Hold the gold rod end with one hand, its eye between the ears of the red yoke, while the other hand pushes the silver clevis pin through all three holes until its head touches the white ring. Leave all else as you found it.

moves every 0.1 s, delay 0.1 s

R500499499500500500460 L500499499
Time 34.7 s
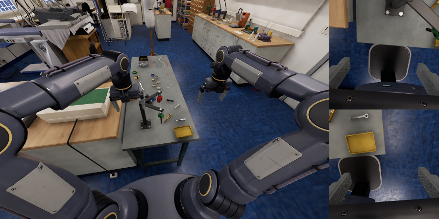C548 R561602352500600500599500515110e582541276 L460602336500600500599500515110e431536263

R494507503499503501460
R484520509498508502460
R475532515496512502500 L499500499
R469540520495516503500 L499500499
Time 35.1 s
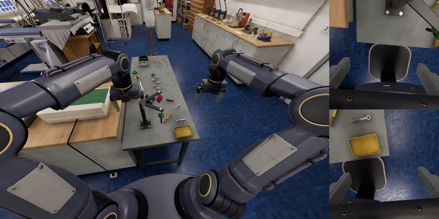C548 R556608355498600497600502507104e582542280 L460601336500600500599500515110e431536264

R467543522495517504460
R466545522495517504460
R466544522494517503471
R465544522494518503500
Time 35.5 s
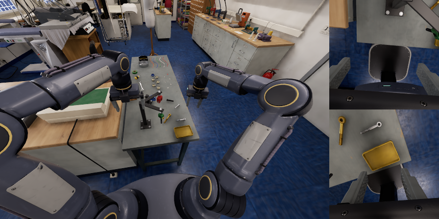C548 R540630366491599488597506478040e579554304 L460601336500600500599500515110e431536263

R465543522494518503500
R466543522493517502500e482536541
R466543523493517502500
R467542522493517501500
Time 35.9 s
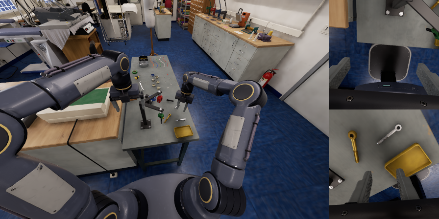C548 R527647375485597481589506455039e573564317 L460601336500600500599500515110e431536263

R472536519494515501500
R475532517495513501500
R479526514496510501500
R484520511497508501500
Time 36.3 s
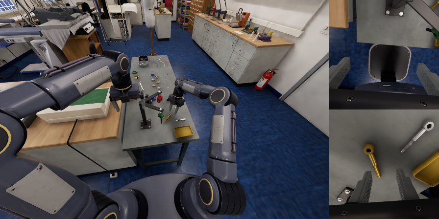C548 R515663383479595476578501437039e562580330 L460601336500600500599500515110e431536263

R490512507499505501500
R496504502500502500500
hold
hold
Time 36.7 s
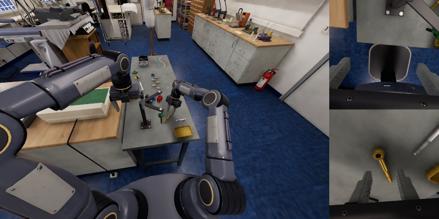C548 R511668385477594475574500432039e558587333 L460601335500600500599500515110e431536263

hold
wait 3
R500498498
hold
R500499499
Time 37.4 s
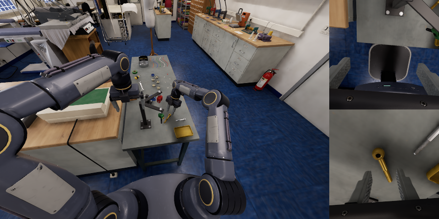C548 R511667385477594475574500432039e558586333 L460601336500600500599500515110e431536263

hold
R499502498500500500491
R497510495500501500500
R495519493500502500500
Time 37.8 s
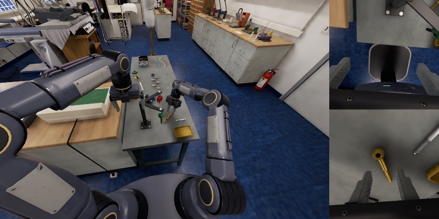C548 R511668385477594475574500432039e558587333 L460601336500600500599500515110e431536263

R494521493500502500500
R494520493500502500500
R495515495500502500500
R496512495
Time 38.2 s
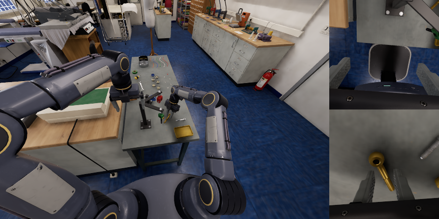C548 R508677382476594475571499430030e557589334 L460601336500600500599500515110e431536263

R498506497501501500500
hold
hold
hold
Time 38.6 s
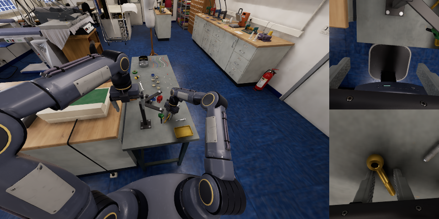C548 R508680381476594476571500429030e557590335 L460601336500600500599500515110e431536263

hold
R500501499e502506502
R500502499
R500503499
R500499499
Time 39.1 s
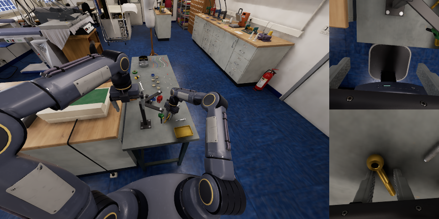C548 R508680382476594476571500429030e558591335 L460601336500600500599500515110e431536263

hold
hold
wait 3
R500499499500500500469
hold
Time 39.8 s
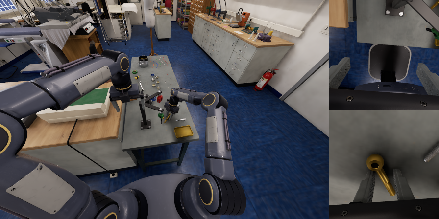C548 R508680381476594476571500429030e558591335 L460601336500600500599500515110e431536263

hold
hold
hold
hold
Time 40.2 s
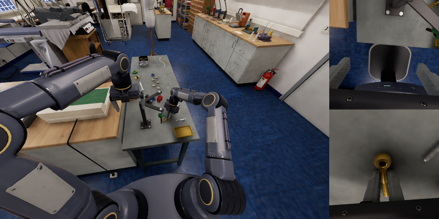C548 R508680381476594476571500429011e558591335 L460601336500600500599500515110e431536263

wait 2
R503483502 L517495503501492496460
R507465505502501501500 L535491508501484492460
R516453508508507504500 L549488512501478489460
R524452507514514508500 L555488515502474487500
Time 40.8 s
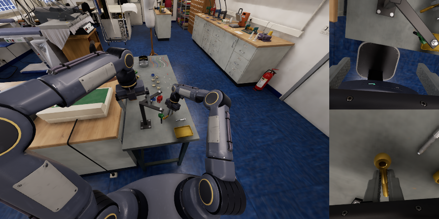C548 R510671383474594479569503428011e560587333 L470599338507600501595493531108e433536265

R530449507520519512500 L557492520501471485460
R532451505522521513500 L552499526500470484460
R533451505522521514500 L543509533498469482465
R532453504520519515500 L535517538496469481500
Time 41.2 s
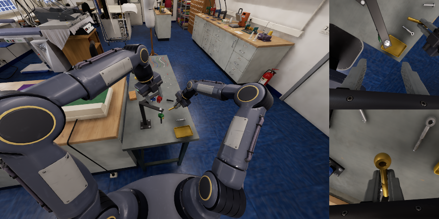C548 R523649387458589517543536417011e578566316 L493597349527596509569474568050e441538272

R527458502517516513500 L530524541495470481500
R523464501514513511500e524490465 L530526542494472481500
R519469501511510509500 L531528541493473481500
R514477501508507507500 L530526537493477482500
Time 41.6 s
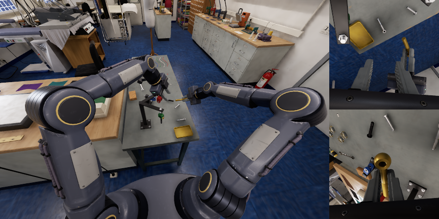C548 R535632388450572548514562423011e591556296 L508608367547587517525469592036e447544285

R507487500505504504500 L526523532494481485500
L522520527495484487500
L517516522496487489500
L512512516497490492500
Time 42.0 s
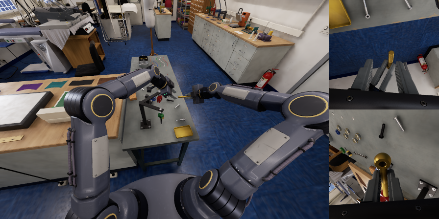C548 R537628388449566555507567426011e595555290 L519618380559577523493477597036e452553296

R499498498 L506506508498495496500
L502501502500498498500
hold
hold
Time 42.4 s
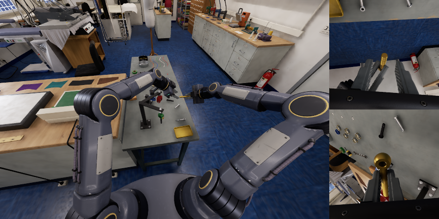C548 R537627388449567554508567426011e595555290 L522620384562574526484480597036e454557300

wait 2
R498499499 L498498498
hold
L498499498
hold
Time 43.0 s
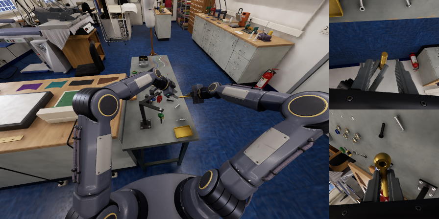C548 R537628388449567554508567426011e595555290 L522620384562574526484479597036e453556299

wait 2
L505506501500501500486
L511513503
L513515504
L512513504
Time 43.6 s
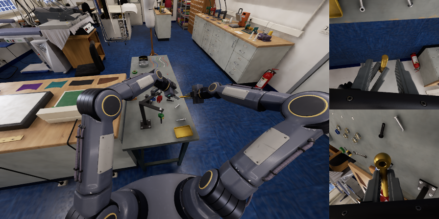C548 R537628388449567554508567426011e595555290 L525624385562575525485480597024e456560302

L509510503501500500500
L506508502
L503504500
hold
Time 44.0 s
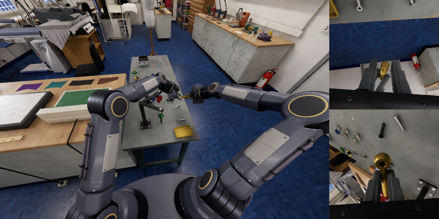C548 R537628388449567554508567426011e594555290 L529628386562575525485479597022e458562304

hold
L499499499500500500478
hold
hold
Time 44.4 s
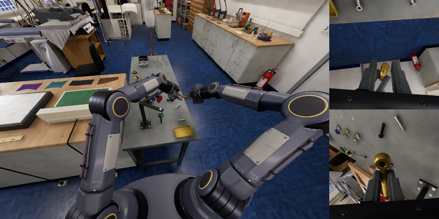C548 R537628388449567554508567426011e594555290 L529629386562575525485479597022e459562304

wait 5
R499499499500500500529
hold
hold
hold
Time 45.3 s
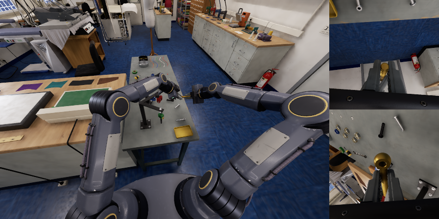C548 R537628388449567554508566426011e595555290 L529629387561575525485479597011e459562304

hold
hold
hold
hold
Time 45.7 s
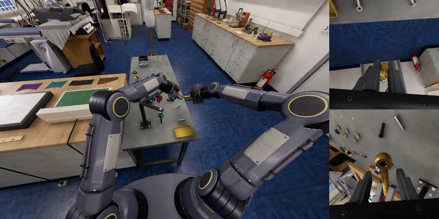C548 R537628388449567554508566426040e595555290 L529629386561575525486479597011e459562304

R502495495
R507488489
R514484487500499498500 L490496499
R521486487499497495500 L475492499
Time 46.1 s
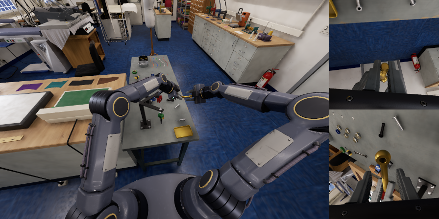C548 R539624385449567554508566426040e595553287 L529629386561575525486479597011e459562304

R522498497497494491500 L462483503502502498500
R517517512495491486500 L457473509505505496500
R510531522494489483500 L455465515507507495500
R502534524494489482500 L457463516507508494500
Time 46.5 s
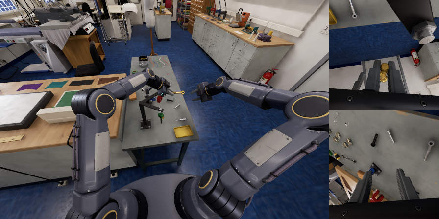C548 R548628388456577545527560424040e594553288 L512620390565571526489474596011e448560303

R494533522494489482500 L458462515508508494500
R486532520495490483500 L456463515509508494500
R482531520495490483500e474522542 L453469516510508493500
R481530519495490483500 L450479516511509492500
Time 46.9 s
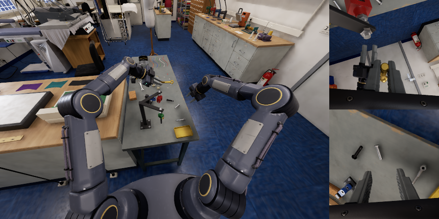C548 R545643398471590532552543426040e586561306 L494604397574562526498463593011e436562304

R481529518495490484500 L448492515513510492500
R481527518495491484500 L447506512514510491500
R482525517496491485500 L453520510515509490500
R484524515497492487500 L462534508516509490500
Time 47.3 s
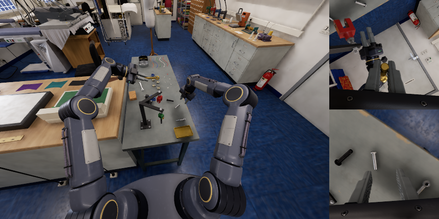C548 R537656406490597521571521433040e572572322 L471603403585547525506445583011e425575309

R487520512497493489500 L479544504515508491500
R489517511497494490500 L496552500514507492500
R490514510498495491500 L508553498512505493500
R493512508498496493500 L513552496510504494500
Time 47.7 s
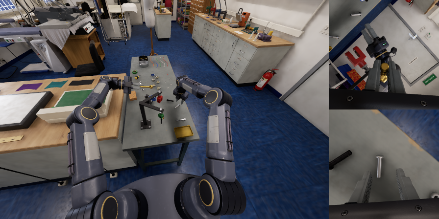C548 R531665412506599515581504441040e555585333 L465627405593528523506426567011e416597314

R495507504499497496500 L513545496509503494500
R498503501 L512540496508503495500
L509532497506503497500
R501499499500500500500 L507525498505502497500
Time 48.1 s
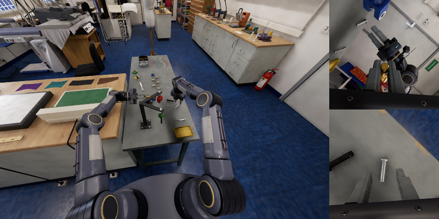C548 R529668414509599514582501443040e551589334 L470645404596518521503418557011e417611317

L505516498504501498500
L502507498
hold
hold
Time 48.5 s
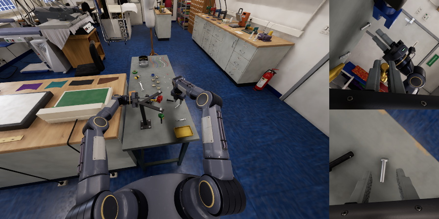C548 R530667414509599514582500443040e551589334 L471649404597516521502416554011e418615317

hold
L501499498
R501500498 L502499498
hold
R501499499
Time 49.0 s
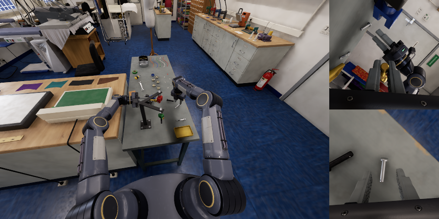C548 R530668414509599514582500443040e552589334 L471650404597516521502416554011e418615317

hold
hold
R500509500500500500490
R501519501
R502522501 L501499498
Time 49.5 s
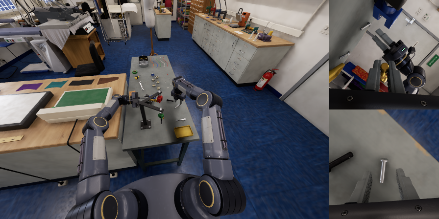C548 R530669414509599514582500443040e551590335 L471649404597516521502416554011e418615317

R502519501
R501516501501499500500
R501512501
R501506499
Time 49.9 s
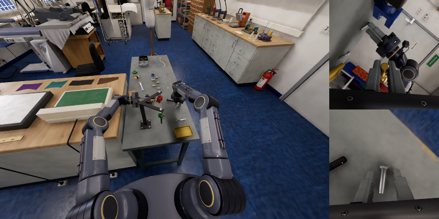C548 R530678415509599514583500444030e551596336 L471650404597516521502416555011e418615317

R500501499
hold
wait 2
R500500498
R500502498
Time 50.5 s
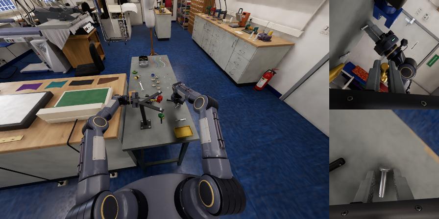C548 R530680415509598515583501444030e550597336 L471650404597516521502416554011e418615317

R500502499
R500502499
R500503499
R500499499
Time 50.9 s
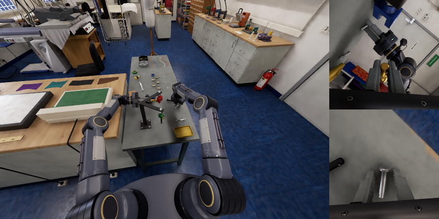C548 R530681416509598515583500444030e550597337 L471649404597516521502416554011e418615317

hold
hold
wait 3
R501499499500500500470
hold
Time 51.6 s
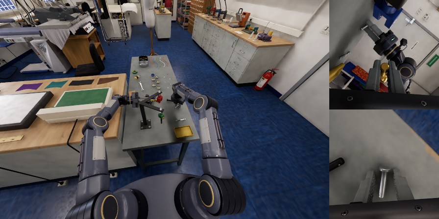C548 R530681415509598515583501444030e550597336 L471650404597516521502416555011e418615317

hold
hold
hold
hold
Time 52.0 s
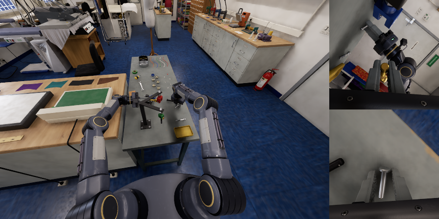C548 R531681415509599514583500444018e550597336 L471650404597516521502416554011e418615317

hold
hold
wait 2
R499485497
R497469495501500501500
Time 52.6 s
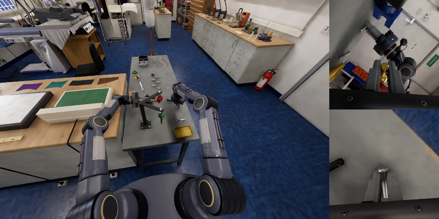C548 R531680415509599514583500444009e550597336 L471650404597516521502416555011e418615317

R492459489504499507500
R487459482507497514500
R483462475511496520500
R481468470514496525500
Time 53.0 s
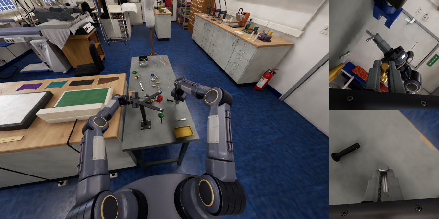C548 R526663410495597523583517447009e558582331 L471650404597516521502416554011e418615317

R484468465515495527500
R488465461515495528500
R490467462515495528500e563499463
R489472467515495527500
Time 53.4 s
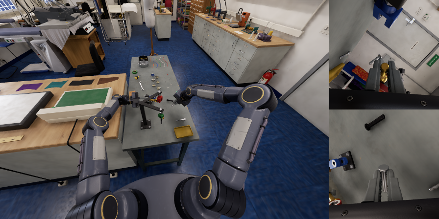C548 R520649395457580542571559461008e581566315 L471649404597516521502416554011e418615317

R483481481514495526500
R475492494514495525500
R472500506512496522500
R472504511511496520500
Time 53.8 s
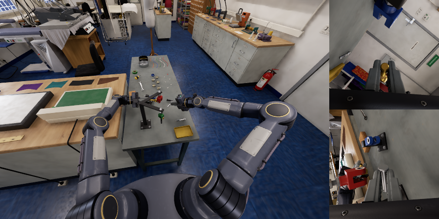C548 R511644388429549551546587480008e603580308 L471650404597516521502416555011e418615317

R477505511509497516500
R482505508507498512500
R489502504504500507500
hold
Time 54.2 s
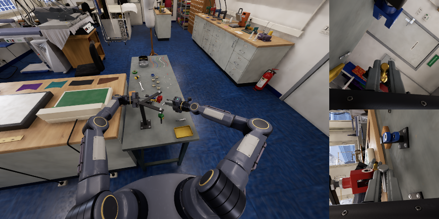C548 R501646393419526552526596492008e608615313 L471650404597516521502416555011e417615317

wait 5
R499499499
hold
hold
hold
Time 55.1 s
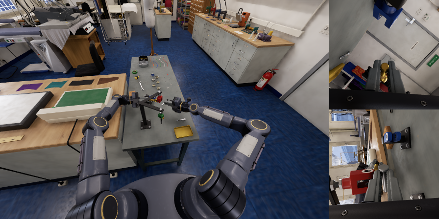C548 R501646393419526553526596492008e608615313 L471650404597516521502416555011e418615317

L503497497
L505495496
L505495496500501500500
L504495496
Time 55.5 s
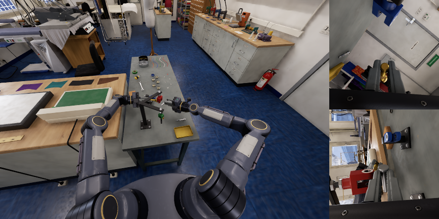C548 R501646393419526553526596492008e608615313 L473649404597516520502416555011e417614317

hold
hold
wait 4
L500499499
hold
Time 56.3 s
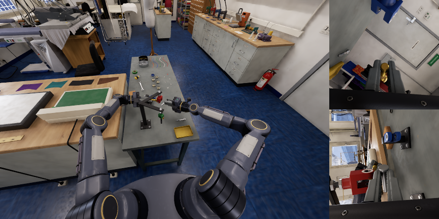C548 R501646393419526553526596492008e608615313 L474648403597516520503416555011e417613317

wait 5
L500499498
hold
hold
hold
hold
L499498498
hold
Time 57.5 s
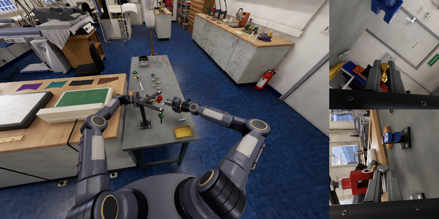C548 R501646393419526553526596492008e608615313 L474648403597516520503416555011e417613317

hold
hold
L501498497
L503497497
L504496496
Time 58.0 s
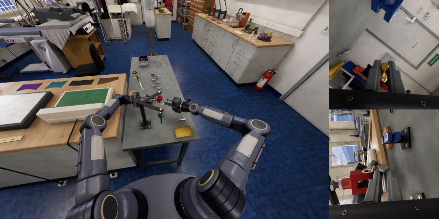C548 R501646393419526553526596492008e608615313 L474648403597516520503416555011e416612317

L506496495
R500499499 L509495494
L511493493
L514492492
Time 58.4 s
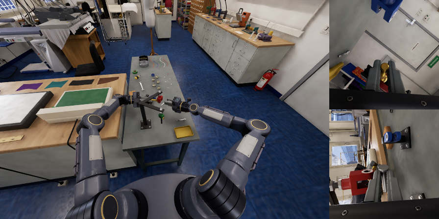C548 R502646393419526553526596492008e609615313 L474648402596518521503416555011e415609316

R501498498 L517491491
R502498498 L520490491
L521490490
L522490490
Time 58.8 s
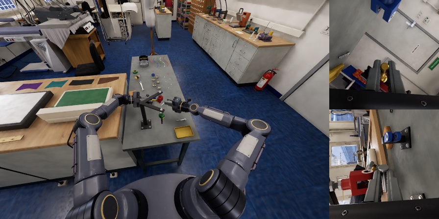C548 R502646392419526553526596492008e610615312 L475647402595519523504416554011e414606314

hold
hold
L519493492
L516495494
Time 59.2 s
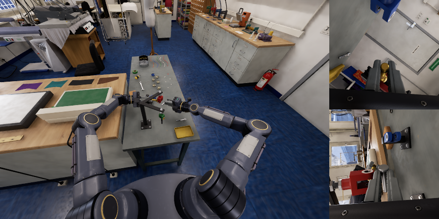C548 R502646392419526553526596492008e610615312 L475647401595520523504416554011e414606314

R501499499 L511497495
L508498497
L504499498
R501499499 L501500499
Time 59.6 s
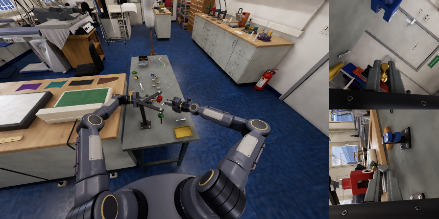C548 R501646393419526553526596492008e609615313 L474648402596517521503416554011e415610316

R500499499 L500501499
L499500499
hold
R499499499 L499499499
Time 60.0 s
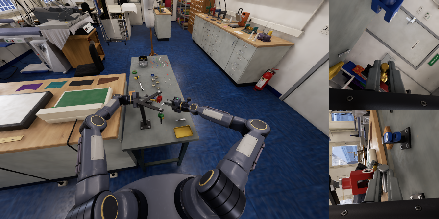C548 R501646393419526552526596492008e608615313 L473648403597516520503416555011e416612317

hold
R501499499 L501499499
hold
hold
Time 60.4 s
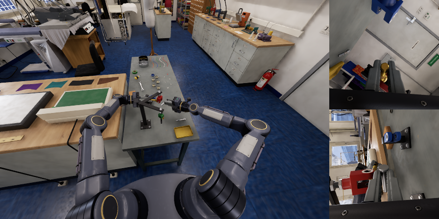C548 R501646393419526553526596492008e608615313 L473648403597516520503416555011e417613317

L501498498
hold
L501497498
R499499499 L501498498
L502498498
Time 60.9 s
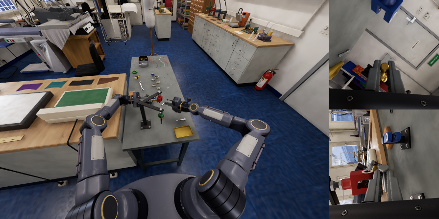C548 R501646393419526553526596492008e608615313 L474648403597516520503416555011e416612317

L502498498
L502497498
hold
L501498498
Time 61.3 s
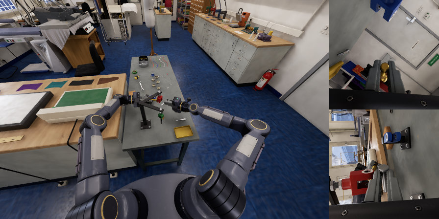C548 R501646393419526553526596492008e608615313 L475647403597516520503416555011e416611317

L502497498
L503496498
L504496497
L504497496
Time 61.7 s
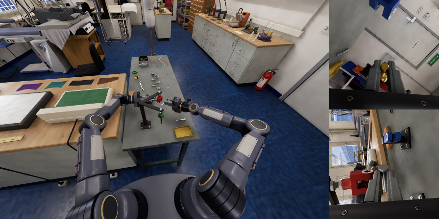C548 R501646393419526553526596492008e608615313 L476647402597516520503416554011e416611317

L504497496
L504496496
L504496496
L504496496
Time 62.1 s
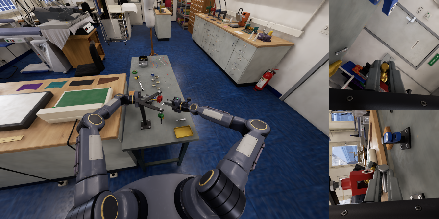C548 R501646393419526553526596492008e608615313 L478646401597516520503416555011e415608316

L503497497
L502498498
L501498498
hold
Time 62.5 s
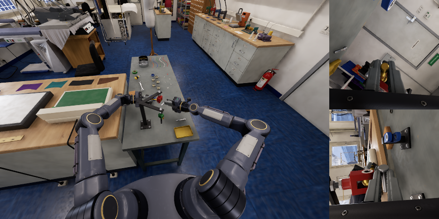C548 R501646393419526553526596492008e608615313 L479645401597516520503416555011e415607316

hold
hold
R506498513497496501500
R511497527495493502500 L499499499
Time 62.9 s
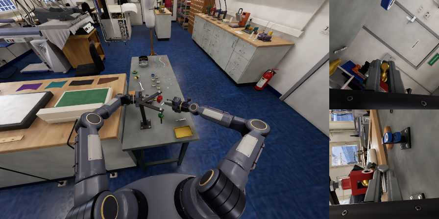C548 R502646396418526550526596491008e608617314 L479645401597516520503416555011e415607316

R508492529499490502500
R500486524504489501500
R493486520500492501500
R489489515493495502500
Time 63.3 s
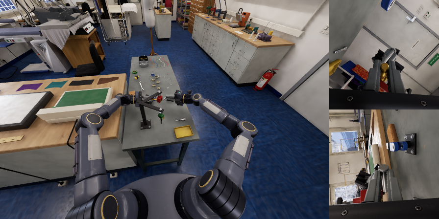C548 R504642406411525539525597495008e602625318 L479645401597516520503416555011e415607316

R490493505493498501500
R494497495
R496498492500500500500
R497499493
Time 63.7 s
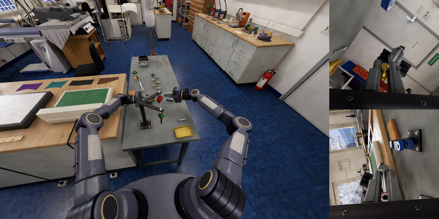C548 R500640407410526534524596488008e597622322 L479645400597516520503416555011e415607316

hold
hold
hold
hold
R500498499500497500500
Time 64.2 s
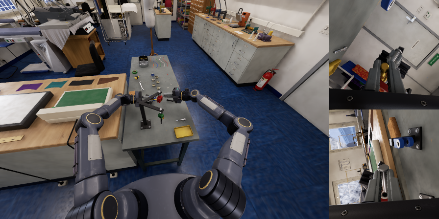C548 R499640406410526534524596488008e597622322 L479645401597516520503416555011e415607316

R499497498499494501500
R498498497499495501500
R498499497
hold
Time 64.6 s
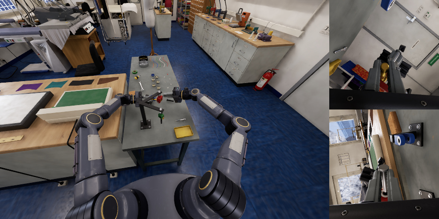C548 R499640406408526528524597489008e596623323 L479645400597516520503416555011e415607316

R500499498
hold
hold
hold
R499499498e498504501
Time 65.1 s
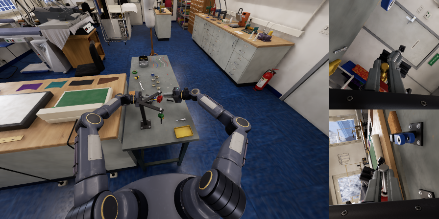C548 R499640406408526528524597489008e596623323 L479645401597516520503416555011e415607316

R498498497e499504500
R498498497
R499499497
R499499496
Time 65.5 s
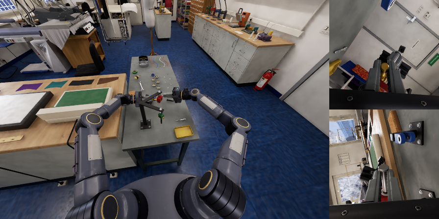C548 R499639405408526528524597489008e596624323 L479645401597516520503416555011e415607316

R498499496
R498499496
R498499495
R498499495
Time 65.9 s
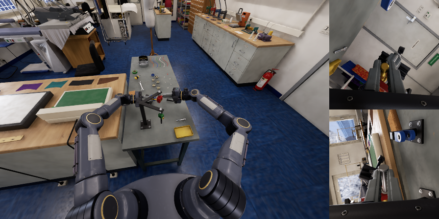C548 R498639404408526528524596489008e597624322 L479645401597516520503416555011e415607316

R498499495
R498499495
R498499496
R498499496
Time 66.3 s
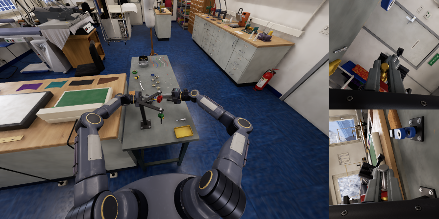C548 R497640402408526528524597489008e597624322 L479645401597516520503416555011e415607316

R498499496
R498499495
R498499494
R497499494
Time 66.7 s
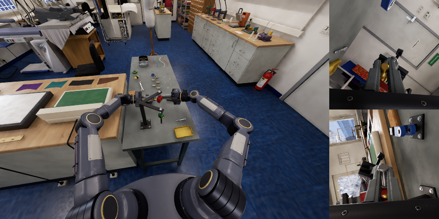C548 R497640401408526528524597489008e598623321 L479645401597516520503416555011e415607316

R497499494
R497499493
R497499493
hold
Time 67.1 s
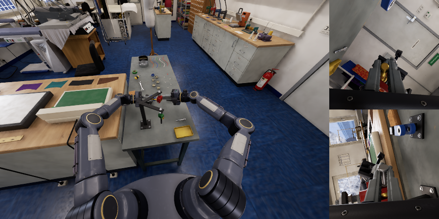C548 R496640400408526530523597489008e599623321 L479645400597516520503416555011e415607315

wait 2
R499498498
R499499498500500500519
hold
R499500500
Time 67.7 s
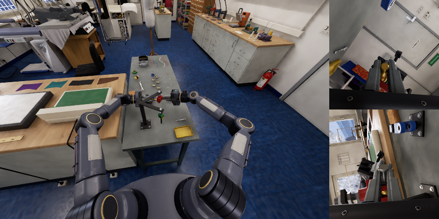C548 R496640399408526529524596489008e599623321 L479645400597516520503416555011e415607316

R501500507
R504500514
R505500516500501500500
R505500512
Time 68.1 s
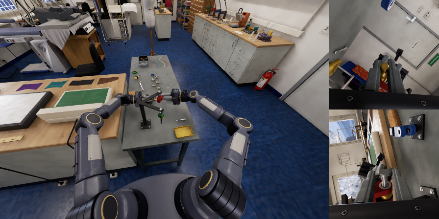C548 R496640402408526529524597489027e597623322 L479645401597516520503416555011e415607316

R503499506
hold
R499499499
R499499499500500500473
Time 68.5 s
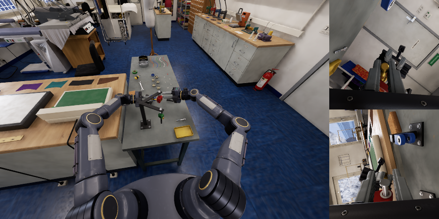C548 R498640406408526529523597488027e595624323 L479645401597516520503416555011e415607316

hold
hold
hold
hold
hold
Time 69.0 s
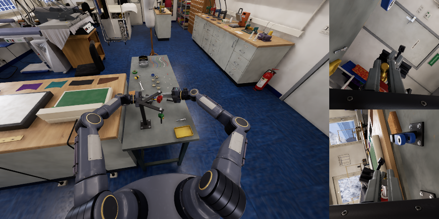C548 R498640406408526529523597488002e595624323 L479645401597516520503416555011e415607316

hold
hold
R500499497
R499499496
R498499495
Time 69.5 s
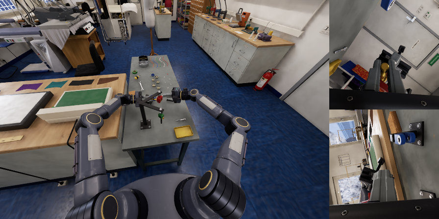C548 R498640405408526529523597488000e596624323 L479645401597516520503416555011e415607316

R497499494
R496499493
R495499492
R494499491
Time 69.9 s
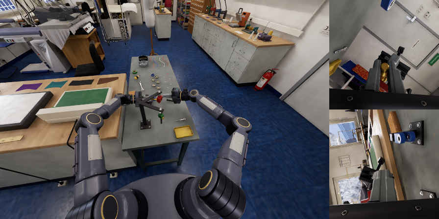C548 R497640404408526531523597488000e597623322 L479645400597516519503416555011e415607315

R494499489
R493499488
R493499489
R494499491
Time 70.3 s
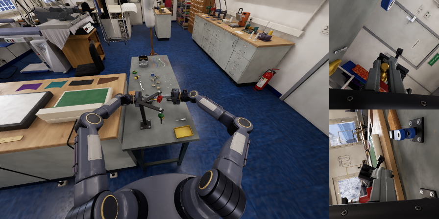C548 R496640402408526531523597488000e598623322 L479645400597516520503416555011e415606315

R494499491
R494499491
R495499490
R495498490
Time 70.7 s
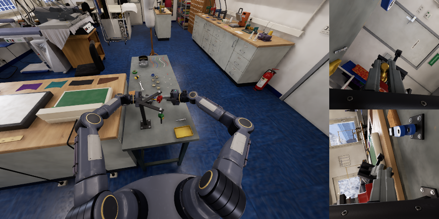C548 R495640400408526530523597488000e598622321 L479645400597516520503416555011e415606315

R494499491
R493499490
R492499488
R492499487
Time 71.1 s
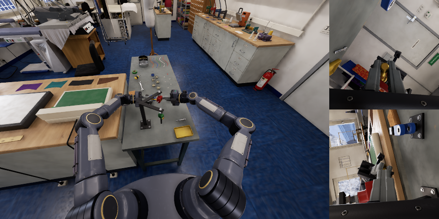C548 R495640399409526532523597488000e599621320 L479645400597516519503416555011e414607315

R499498498500500500500 L499498498
hold
hold
hold
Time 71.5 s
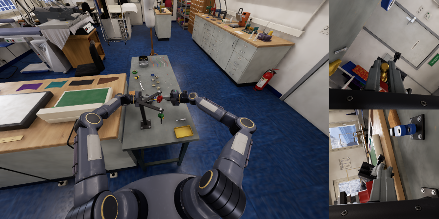C548 R495640400409526533523597488000e600621320 L479645400596517520503416554011e414606315

L499499498
hold
L499499498500500499500
R508498502 L500501498498501495500
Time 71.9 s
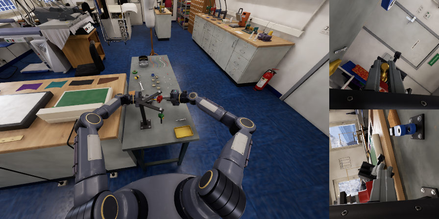C548 R495640400409526533523597488000e599621320 L479645400597516520503416555011e414606315

R521495507500499500540 L501504497496501491540
R532492506500500500540 L501503497496500492540
R535490500500500500540 L500500498498500496540
R532491496500500500540 L500499498500500499540
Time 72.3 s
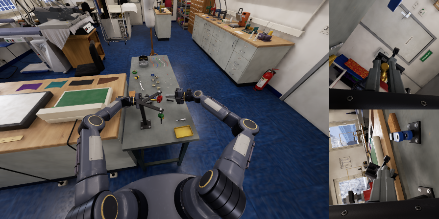C548 R505638402409526532523597488000e602621318 L479646400598508519495419558011e415611316

R525492496500500500540 L500499498500500500540
R514495497501500500530 L501501497500501500540
R505498498 L504503497500501500540
L508507495500500500540
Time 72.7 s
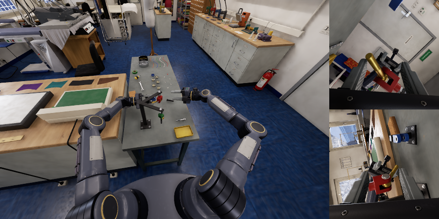C548 R514635401409526533523597489050e607620314 L480647400598508518496419558062e415612316

L510509493500500500531
L509508494
L507506495
L496501494
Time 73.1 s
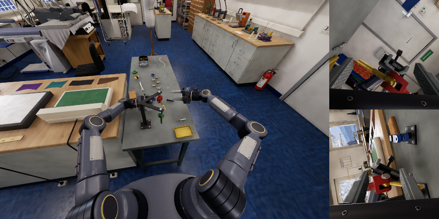C548 R514635401409526532523597489050e607620314 L484650398598508518496419559100e415613316

L482495493
L476483494
L479472495
L484471496
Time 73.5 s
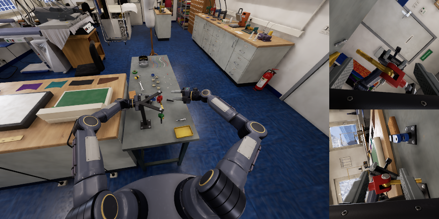C548 R514635401409526532523597489050e607620314 L477646396598508519495419559100e411610314

L487476496
L492485497
hold
hold
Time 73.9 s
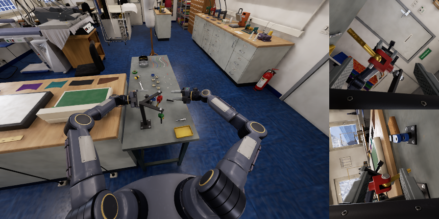C548 R514635401409526532523597489050e607620314 L473638395598508518496419559100e407603312

L500499499
hold
hold
hold
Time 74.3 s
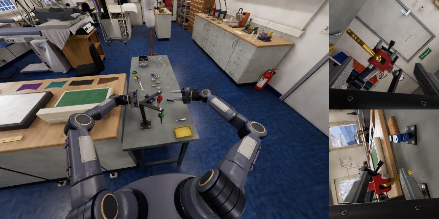C548 R514635401409526532523597489050e607620314 L473638395598508518496419559100e407603312

hold
hold
hold
hold
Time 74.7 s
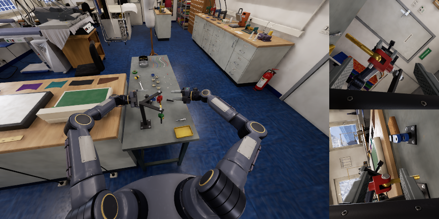C548 R514635401409526532523597489050e607620314 L473638395598508518496419559100e407603312

hold
hold
hold
hold
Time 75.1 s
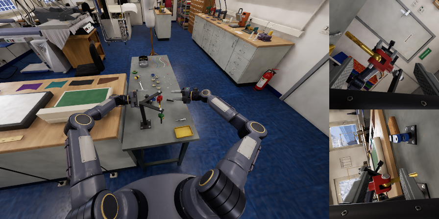C548 R514635401409526532523597489050e607620314 L473638395598508518496419559100e407603312

hold
hold
hold
hold
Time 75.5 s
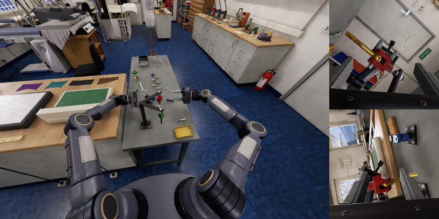C548 R514635401409526532523597489050e607620314 L473638395598508518496419559100e407603312

done
